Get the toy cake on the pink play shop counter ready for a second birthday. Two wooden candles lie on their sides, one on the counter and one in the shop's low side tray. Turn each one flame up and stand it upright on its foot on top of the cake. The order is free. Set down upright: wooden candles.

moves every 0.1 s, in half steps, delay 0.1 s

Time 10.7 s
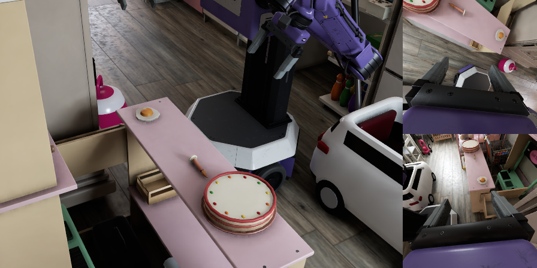C537 R454646614538553424413492451094e446613738 L545646522455589500437468571094e621655553

hold
L494504492498498504500
L487510479496496511500
L480518463491494519500
L473524450486492525500
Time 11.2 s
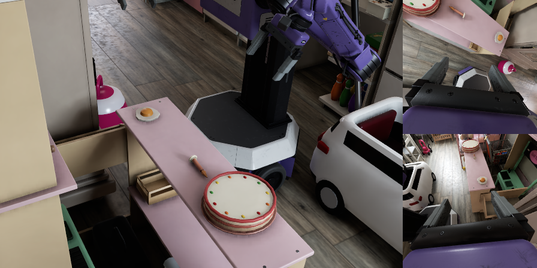C537 R454646614538553424413492451094e446613738 L544647520452588498437467571094e621657553

L463532436482488533500
L450538418479482543500
L439542403481476551500
L433544395481472556500
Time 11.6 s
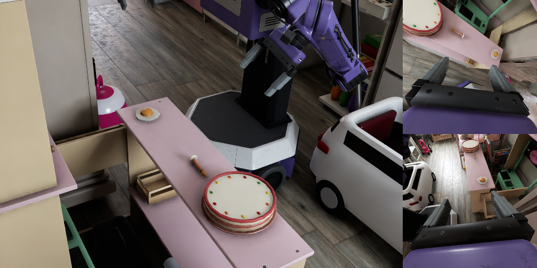C537 R454646614538553424413492451094e446613738 L537652508436575485439462569094e615668558

L429544393481468556500
L427544395483464555500
L425542394484460552500e375580552
L423542395487458549495e365566550
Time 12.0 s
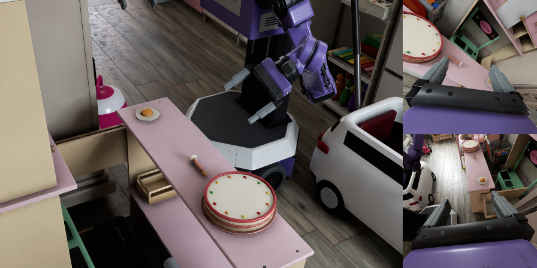C537 R454646614538553424413492451094e446613738 L525660490420549465441449563094e599686566

L422540394490456547500e357550545
L420540395490454544492e345536542
L417542397492450540500e340520539
L415544401496448535495
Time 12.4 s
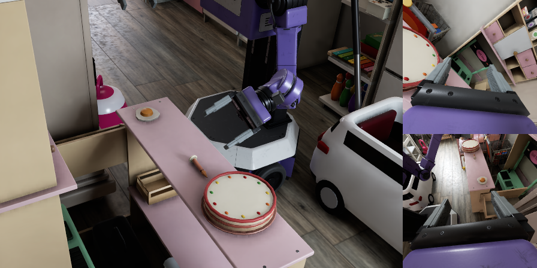C537 R454646614538553424413492451094e446613738 L511667471422524443443436551084e575695573

L412544404499446533500
L410544408501446529493
L406546413505444524500
L401548419509444518493
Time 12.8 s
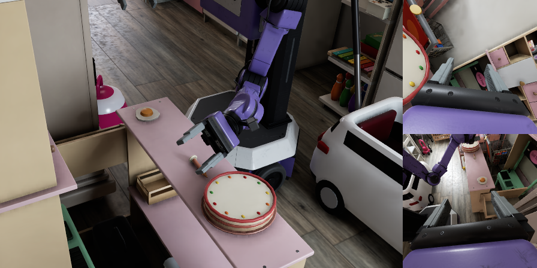C537 R454646614538553424413492451094e446613738 L497675454440510421443425534072e547694577

L396552430512446516500
L390554445514448512494
L392552468519452509500
L392546492522458506495
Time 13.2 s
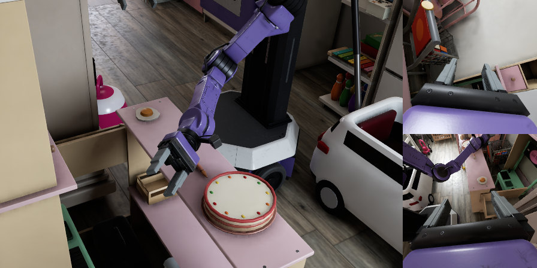C537 R454646614538553424413492451094e446613738 L480684442467511406443418510059e520678576

L397538519526464505500
L402532539531470505494
L408526560538474504500
L414522578546476501495
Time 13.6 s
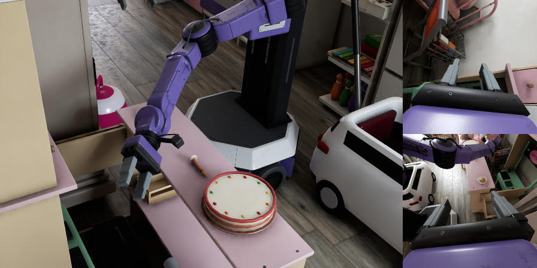C537 R454646614538553424413492451094e446613738 L464690444486524404446417486048e503652571

L417518596553480498500
L421518612559486496495
L424514623562494494500
L430512631564502493500
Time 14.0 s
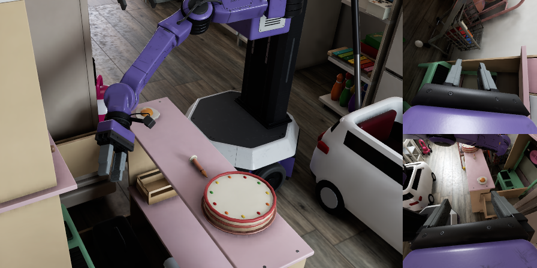C537 R454646614538553424413492451094e446613738 L450693461497552415449426457038e499632567

L435506635562508494500
L439504639560514493496
L442502640555520494500
L444502643554522495500
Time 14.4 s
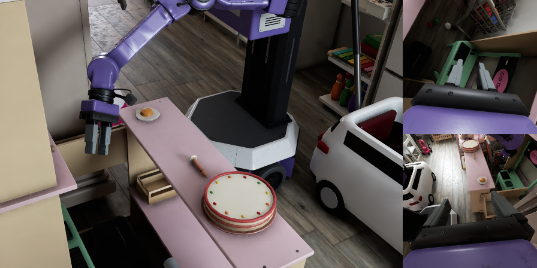C537 R454646614538553424413492451094e446613738 L438694484496578438443447437034e499618567

L447500644550526498500
L448498645549528499500
L452496647546530501500e503466510
L453494649544530502500e502472513
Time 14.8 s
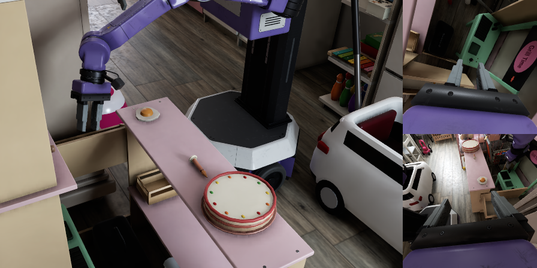C537 R454646614538553424413492451094e446613738 L428692509489593464432467435034e500610568

L455492648542530504500
L458492645538530504500
L463492629532526503500
L472496607525522504500
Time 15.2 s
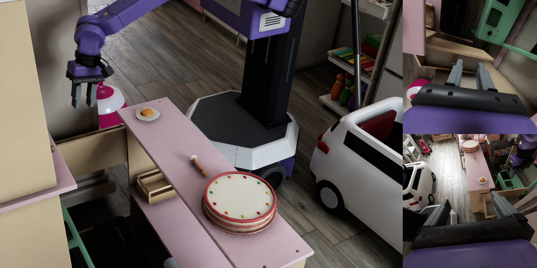C537 R454646614538553424413492451094e446613738 L420690534483598488421479442034e501605570

L477498584521518505500
L483498567518514504500
L488498548512510503500
hold
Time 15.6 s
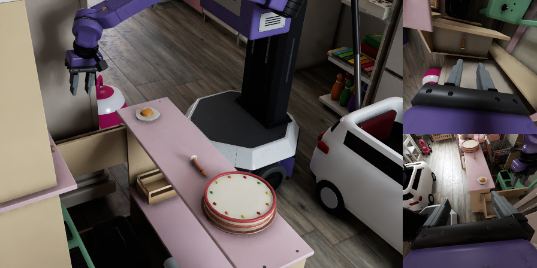C537 R454646614538553424413492451094e446613738 L415689549480598502416484449034e501604571

hold
hold
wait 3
R500502500 L500504500
R500510500e500512500 L500512500e500512503
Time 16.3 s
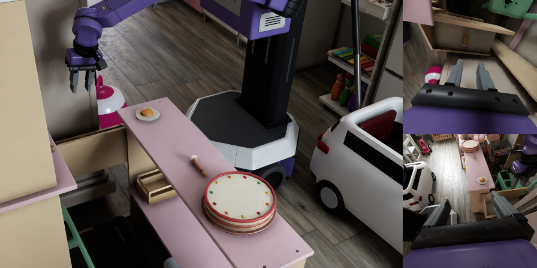C537 R454646614538553424413492451094e446613738 L415689551479598504415484450034e501604572

R500524500e500524500 L500524500e500524503
R500538500e500538500 L500536500e501538502
R500548500e500548500 L500548500e500548500
R500558500e500554500 L500558500e499556498
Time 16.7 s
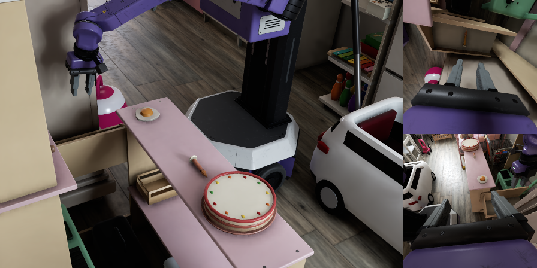C537 R454650614538553424413492451094e446616738 L415692551479598504415484450034e501608572

R500562500e500556500 L500564500e499560498
R500562500e500558500 L500562500e499560498
R500560500e500558500 L500560500e500558500
R500558500e500556500 L500556500e500556500
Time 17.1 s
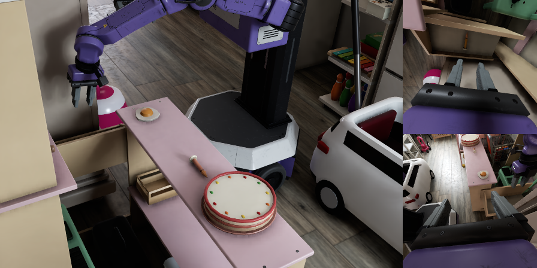C537 R454660614538553424413492451094e446626738 L415703551480598504415484450034e501618572

R500556500e500556500 L500556500e500556500
R500554500e500556500 L500554500e500556500
R502554499e500556500 L500554500e500556500
R500554500e500556500 L500554500e500554500
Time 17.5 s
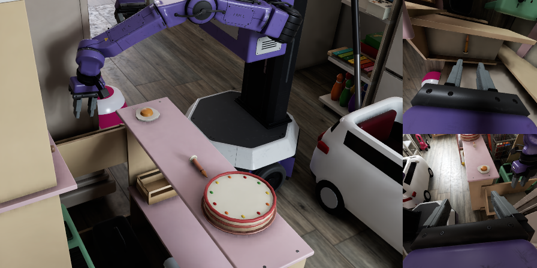C537 R454670614538553424413492451094e446636738 L415713551479598504415484450034e501627572

R500554500e500552500 L500554500e500552500
R500548500e500550500 L500550500e500550500
R500548500e500550500 L500548500e500550500
R500548500e500550500 L500548500e501550502
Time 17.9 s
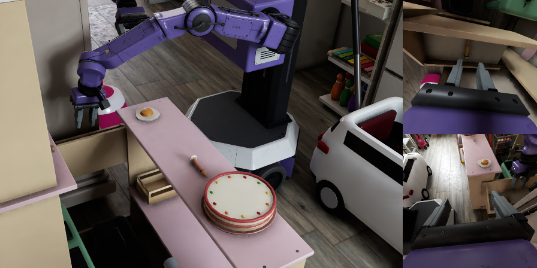C537 R454680614538553424413492451094e446645738 L415722551479598504415484450034e500637572

R500550500e500552500 L500550500e500550500
R500550500e500550500 L500550500e500548500
R500548500e500546500 L500548500e500546500
R501546502e500544500 L500544500e500544500
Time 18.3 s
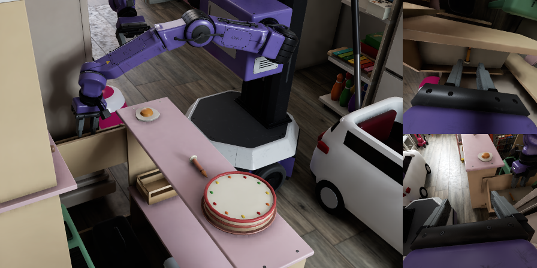C537 R454688614538553424413492451094e446654738 L415731551479598504415484450034e500645572

R500540500e500542500 L500540500e501542502
R502532499e501542502 L501532502e503538500
R500520500e502530499 L502520499e503526500
L502508499
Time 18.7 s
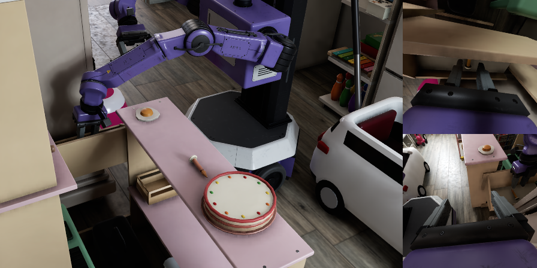C537 R454695614538553424413492451094e446661738 L415738551479598504415484450034e501653572

R500500500
hold
hold
hold
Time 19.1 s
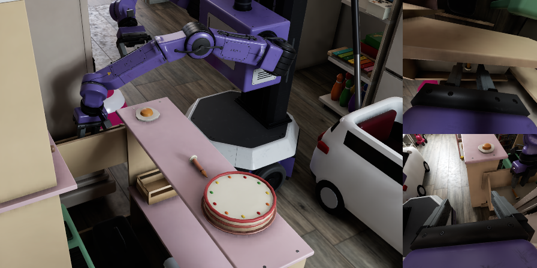C537 R454696614538553424413492451094e446663738 L415739551479598504415484450034e501654572

L498502501
L497510502
L494522502500500500491
L490544500
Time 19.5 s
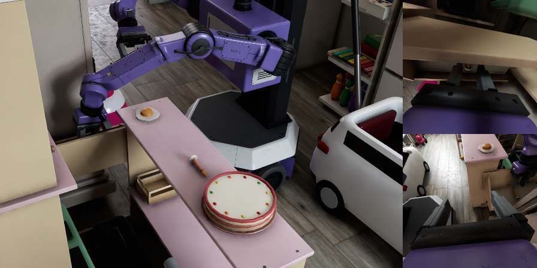C537 R454696614538553424413492451094e446663738 L415740551479598504415484450034e501655572

L486560501
L487562502
L487554502
L491540502
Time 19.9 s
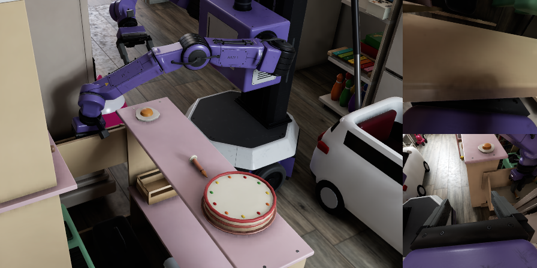C537 R454696614538553424413492451094e446663738 L413749551480598504415485450025e499663571

L493530500
hold
hold
L500502500
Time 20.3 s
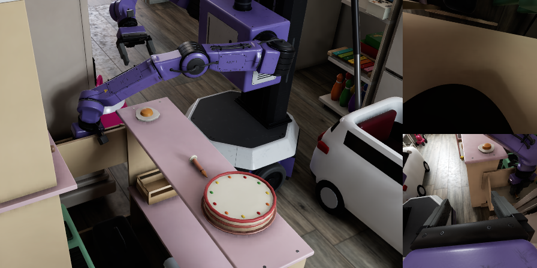C537 R454696614538553424413492451094e446663738 L411754551480598504415484450025e498670571

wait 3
L500502500500500500475
hold
hold
L500502500
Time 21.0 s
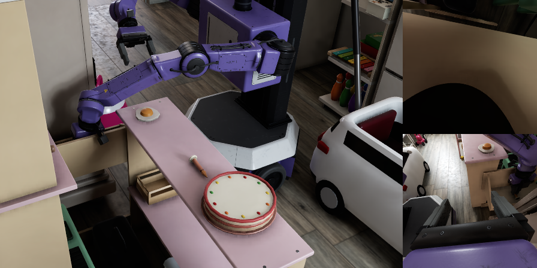C537 R454696614538553424413492451094e446663738 L411754551479598504415484450010e498670571

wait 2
R500496500 L500498500
R500484500e500482500 L500484500e498486501
R500464500e500466500 L500466500e500466500
R500446500e500450500 L500446500e500448500
R501438502e500446500 L500438500e500440500
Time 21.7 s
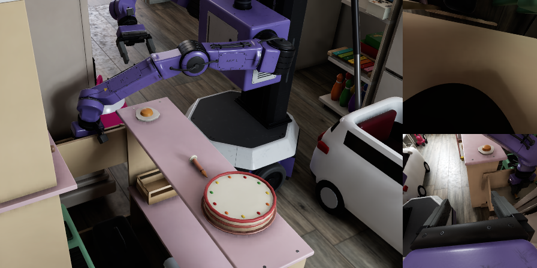C537 R454694614538553424413492451094e446661738 L411751551480598504415484450010e498667571

R500440500e500444500 L500438500e500440500
R500448500e500446500 L500448500e500448500
R502466499e499456498 L500466500e500464500
hold
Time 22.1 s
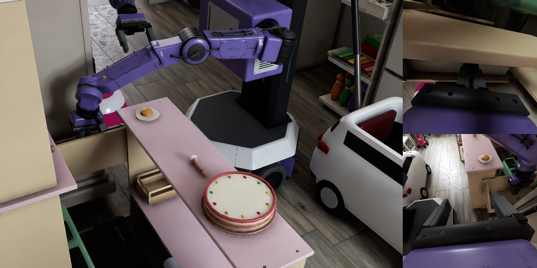C537 R454683614538553424413492451094e446651739 L411741551479598504415484450010e498657571

hold
hold
hold
hold
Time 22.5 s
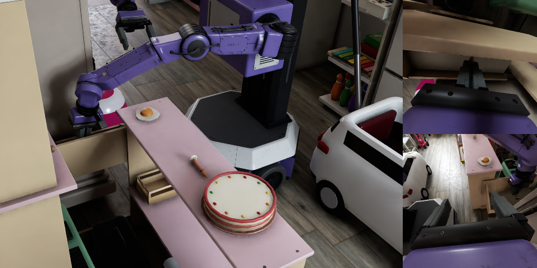C537 R454682614538553424413492451094e446648738 L411739551479598504415484450010e498655571

L500484500500502503500
L497468500496504505500
L496442495490510510500
L498422491485514513500
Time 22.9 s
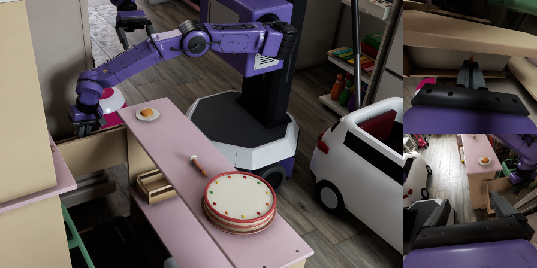C537 R454681614538553424413492451094e446648738 L411736551478597503415482451010e498652571

L508400474475516521500
L521388455468516524500
L541390430459514522500
L558404410455512520500
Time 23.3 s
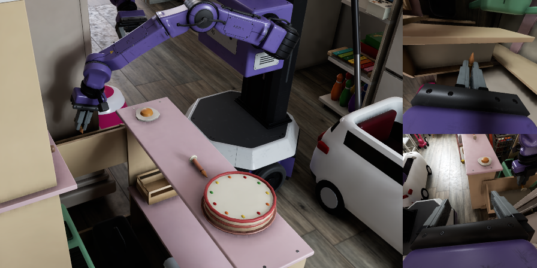C537 R454681614538553424413492451094e446648738 L413719546465593491414465463010e502634574

L573424394455508516500
L585438386455504513500
L592450382454502512500
L596456384456500510500
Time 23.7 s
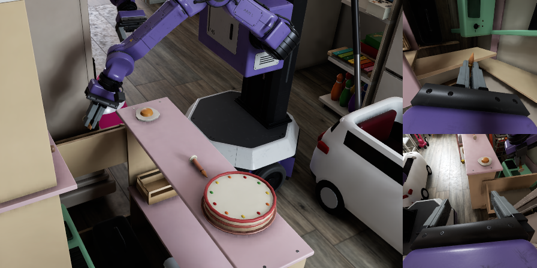C537 R454681614538553424413492451094e446648738 L425706528455584469417448479010e511616578

L599460385456500510500
L602462385457498509500
L606464387457498509500
L608466391458498506500e513486508
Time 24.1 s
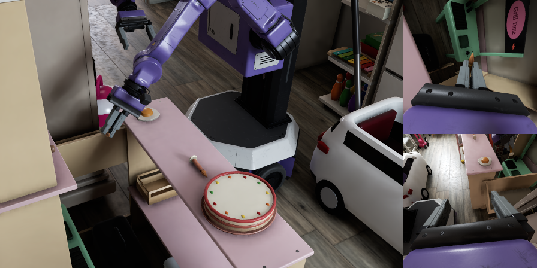C537 R454681614538553424413492451094e446648738 L442699508450570449420440494010e518609581

L611466394456498505500
L613464397457498502500
L616462402457498502500
L617462406456500500500e505500479
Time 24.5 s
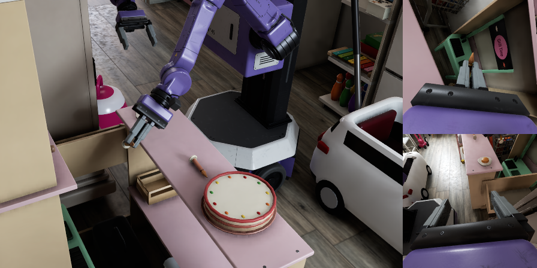C537 R454681614538553424413492451094e446648738 L461693490449554433422438509010e520607581

L621462411455500496500e501504472
L623462414452498493500e496512471
L627460419452498488500
L627460426451498484500
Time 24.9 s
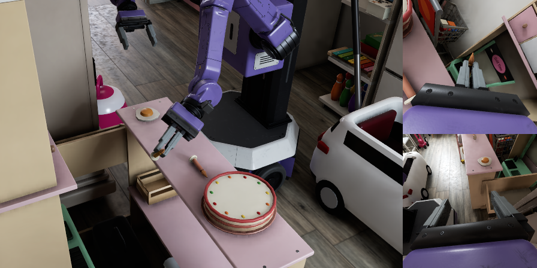C537 R454681614538553424413492451094e446648738 L482686475450535421421445526010e520607577

L628462431452500478500
L630468437451500474500e474544457
L629474442452502468500e470556450
L625484450454502464500e465572446
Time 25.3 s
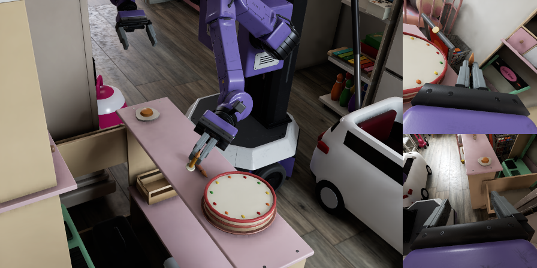C537 R454681614538553424413492451094e446648738 L505680463453518413415465539010e516613571

L608494461458504464500
L587504470465506466500
L557514480475508476500
L533518491485508486500
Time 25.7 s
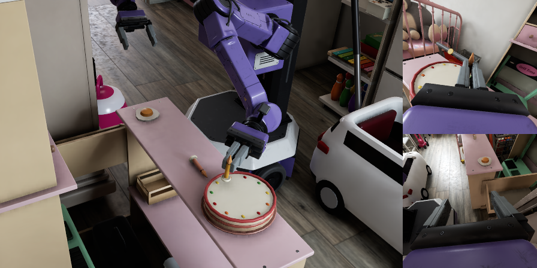C537 R454681614538553424413492451094e446648738 L523679456453507412412494547010e511625562

hold
L503506500496502498500
hold
hold
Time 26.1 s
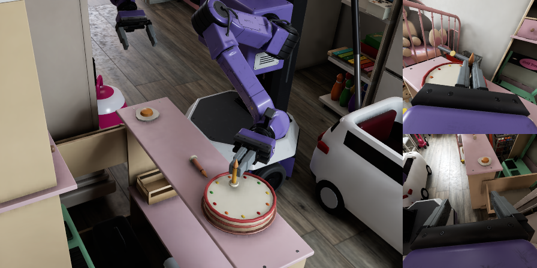C537 R454681614538553424413492451094e446648738 L525681455451504413413500549010e510631558

hold
L500508500
L500514500
L500520500
L500518500e492522496
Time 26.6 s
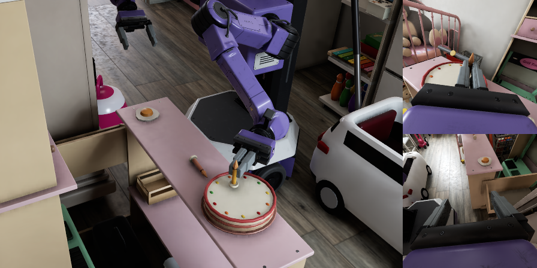C537 R454681614538553424413492451094e446648738 L525683455451504413413500549010e510632557

L500512500e492520499
L500506500
hold
hold
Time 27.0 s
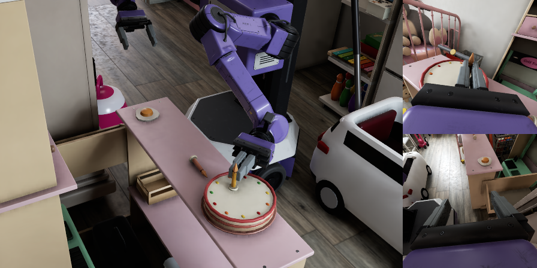C537 R454681614538553424413492451094e446648738 L525685455451504413413500549010e509635557

L500504500502500499520
hold
hold
hold
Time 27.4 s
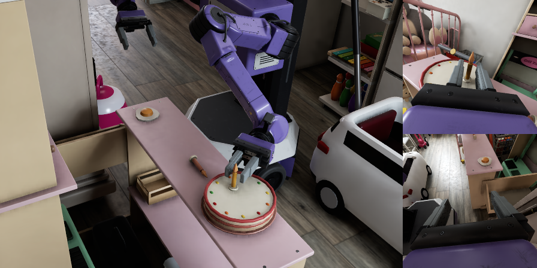C537 R454681614538553424413492451094e446648738 L525685455451504413413500549030e509635557

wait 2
L507498510498500501500
L513494521501500502500
L520492540510504500500
L520488555523508501500
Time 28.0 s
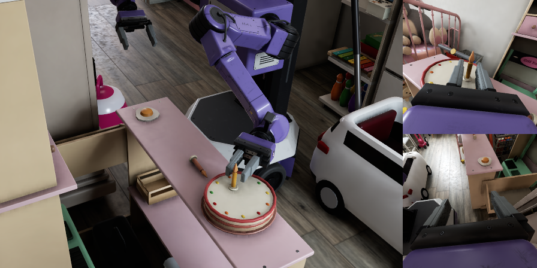C537 R454681614538553424413492451094e446648738 L526685457451504413413500549030e509635557

L514492557542514499500
L501494549560518501500
L490498540573518501500
L484498532578512502503
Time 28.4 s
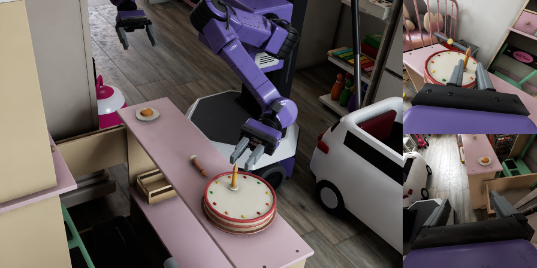C537 R454681614538553424413492451094e446648738 L528684465445522419417489554030e509628562

L480498527580504501500
L476498525580496501500
L472498526579486499500
L470496527578480498500
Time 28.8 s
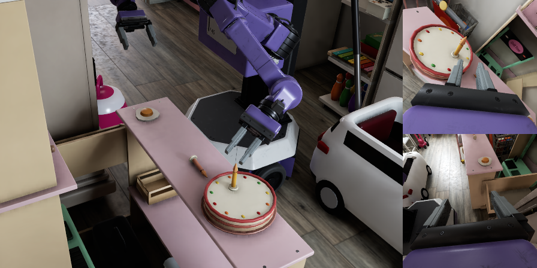C537 R454681614538553424413492451094e446648738 L525683471441554440419463547033e514618566

L469496525575472494500e485510516
L467496527572466494500
L467498529568460492500
L467498532566456491500
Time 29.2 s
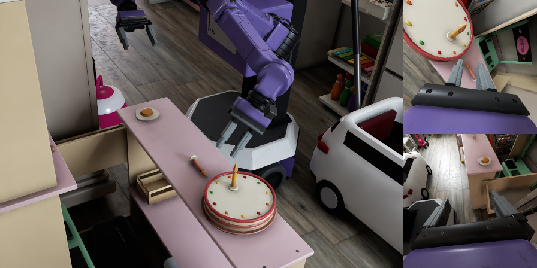C537 R454681614538553424413492451094e446648738 L520682475449577462414451515033e512619569

L467502532563452488500
L467506532559450486500
L469518528550452483500
L472524523538460484500
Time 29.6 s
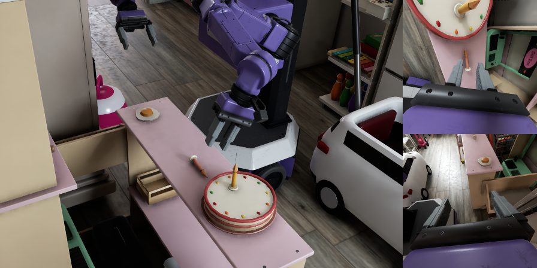C537 R454681614538553424413492451094e446648738 L514683480462591482413459473033e509623570

L478530514526472488500
L485530506516486491500
L492520503506494495500
hold
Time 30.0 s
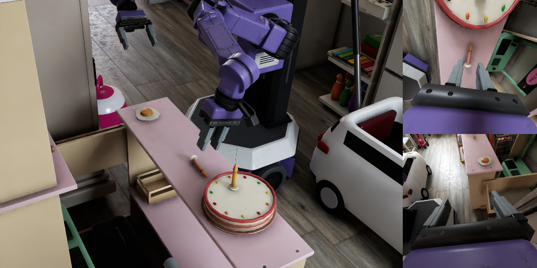C537 R454681614538553424413492451094e446648738 L510687483473596494418473450033e507628569

L498502501
hold
hold
L497510500
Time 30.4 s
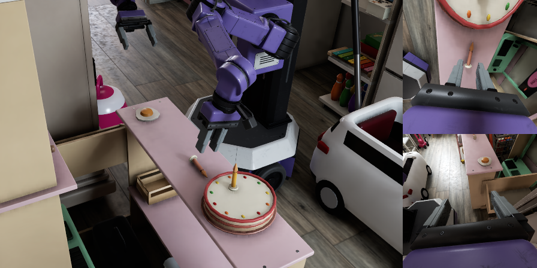C537 R454681614538553424413492451094e446648738 L509688484474596494418474449033e506629569

L494520499500500500492
L490542497
L485556496e487534492
L485558496e487538492
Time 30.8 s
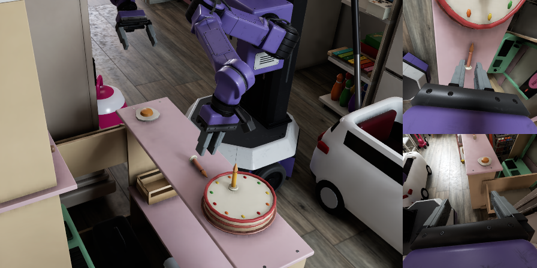C537 R454681614538553424413492451094e446648738 L508691483474596494418474449025e505630568

L485550496
L489538498
L492528499
hold
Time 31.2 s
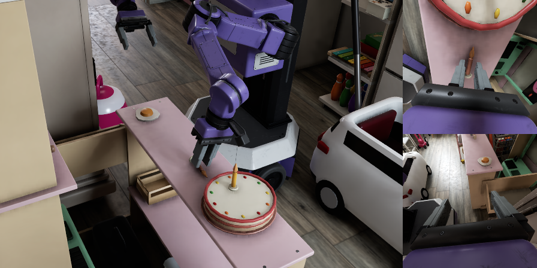C537 R454681614538553424413492451094e446648738 L506701483474596494418474449025e503636567

hold
hold
hold
L500500500500500500475
hold
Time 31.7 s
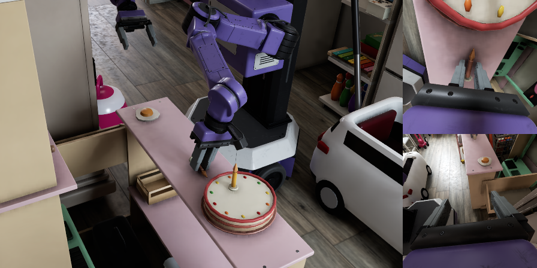C537 R454681614538553424413492451094e446648738 L505703483474596494418474449025e503637567

hold
hold
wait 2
L501488502
L503474500
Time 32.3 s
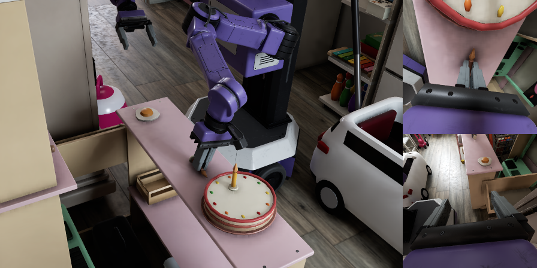C537 R454681614538553424413492451094e446648738 L505703483474596494418474449009e503637567

L508450497493508508500
L514430492485516516500
L527422485471524524500
L538422477457530529500
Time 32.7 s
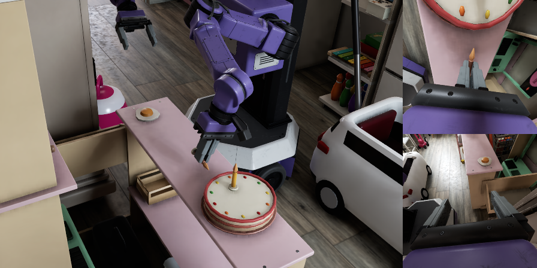C537 R454681614538553424413492451094e446648738 L507694482468594491417467455009e505633568

L549432472443532527500e527444513
L557440470435532523500e526450511
L562450469429528518500e523458508
L565458467425524513500e526462501
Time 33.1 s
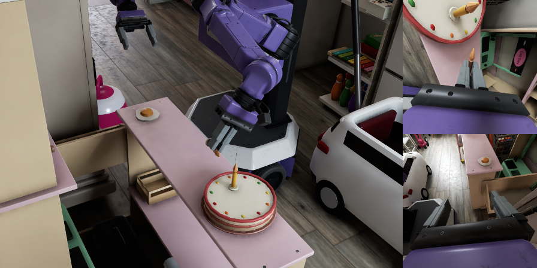C537 R454681614538553424413492451094e446648738 L515682477450581469418444486009e509622570

L569468462423520507500e526472488
L568476455421516501500
L567486446422514495500
L562496439421512491500
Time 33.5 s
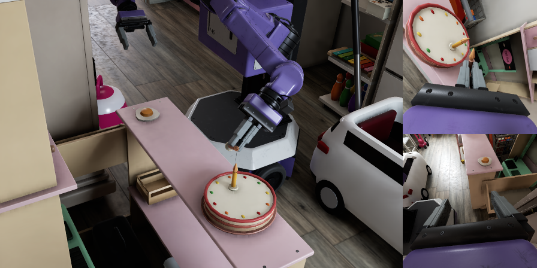C537 R454681614538553424413492451094e446648738 L526677470441558444421443523009e514617568

L556506434422510488500
L548512430421510484500
L535516430423508482500
L523518431424508484500
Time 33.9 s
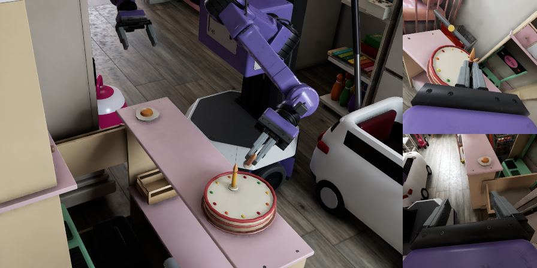C537 R454681614538553424413492451094e446648738 L536677459440532427420466550009e519619557

L511522440431508487500
L503522453440508492500
L496522471456508495500e504572455
L497520485472506499500e496564471
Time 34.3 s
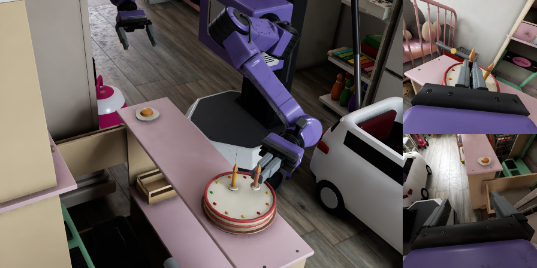C537 R454681614538553424413492451094e446648738 L538681449438506422422494562009e522631543

L496514495486504501500
hold
hold
hold
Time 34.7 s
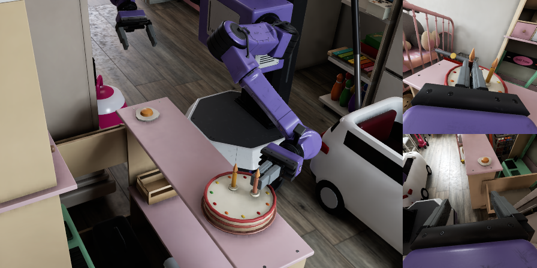C537 R454681614538553424413492451094e446648738 L537683448436499423423500564009e521639540

L500506500
L500512500e493518500
L500514500e488528501
L498514501e484536502
L500512500e485530503
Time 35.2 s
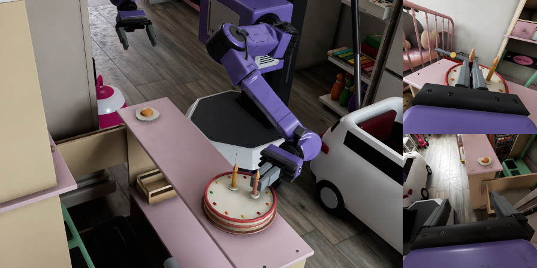C537 R454681614538553424413492451094e446648738 L537685448436499423423500564009e521642539

L501512502e490530500
hold
hold
hold
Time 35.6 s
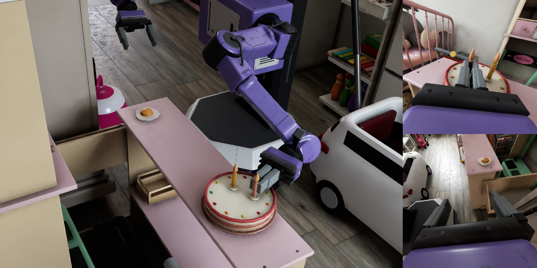C537 R454681614538553424413492451094e446648738 L537687448436498423423500564009e519646540

hold
L500504500502500499521
hold
L500502500
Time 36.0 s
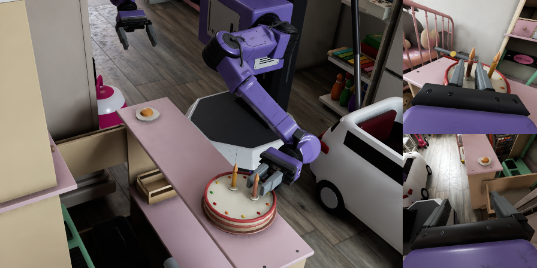C537 R454681614538553424413492451094e446648738 L537687448436499423423500564030e518647540

hold
L502498503
L507498510e490510507
L518494521e481532511
L530492537e471556519
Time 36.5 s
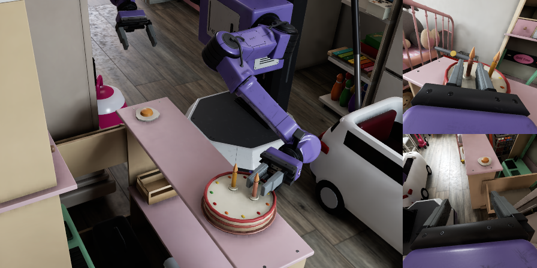C537 R454681614538553424413492451094e446648738 L538687448436499423423500564030e518647540

L544486552e471572519
L554482567e475582521
L558474569e485590516
L555474564e492596516
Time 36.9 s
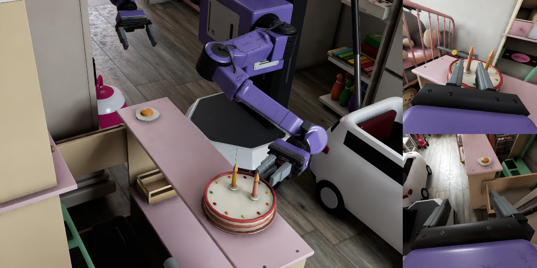C537 R454681614538553424413492451094e446648738 L544685457436500423423500564030e513658543

L541474552e498584514
L529478536
L515484521
hold
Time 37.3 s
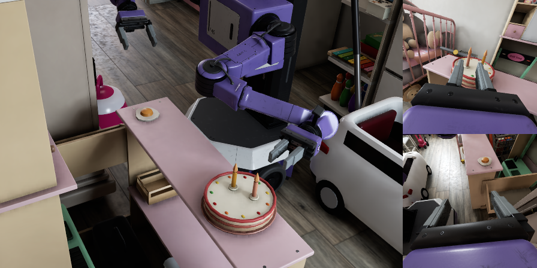C537 R454681614538553424413492451094e446648738 L552681466436500423423500564030e513672546

hold
hold
hold
hold
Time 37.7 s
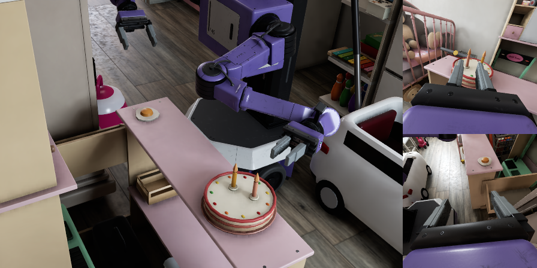C537 R454681614538553424413492451094e446648738 L553680467436499423423500564030e513673546

hold
hold
hold
hold
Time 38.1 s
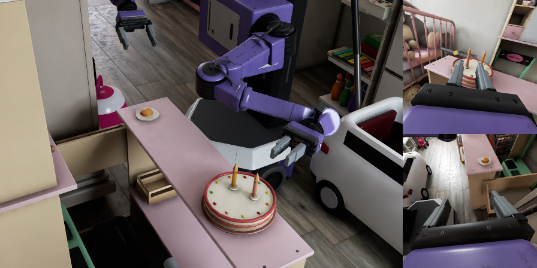C537 R454681614538553424413492451094e446648738 L553680467436499423423500564030e513673546

hold
hold
hold
hold
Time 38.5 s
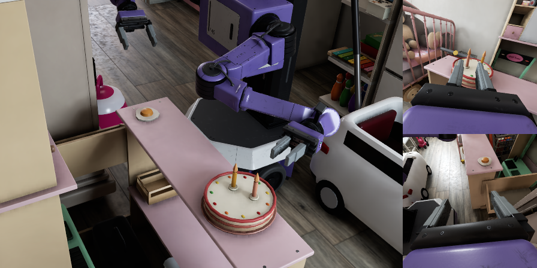C537 R454681614538553424413492451094e446648738 L553680467436499423423500564030e513673546

done
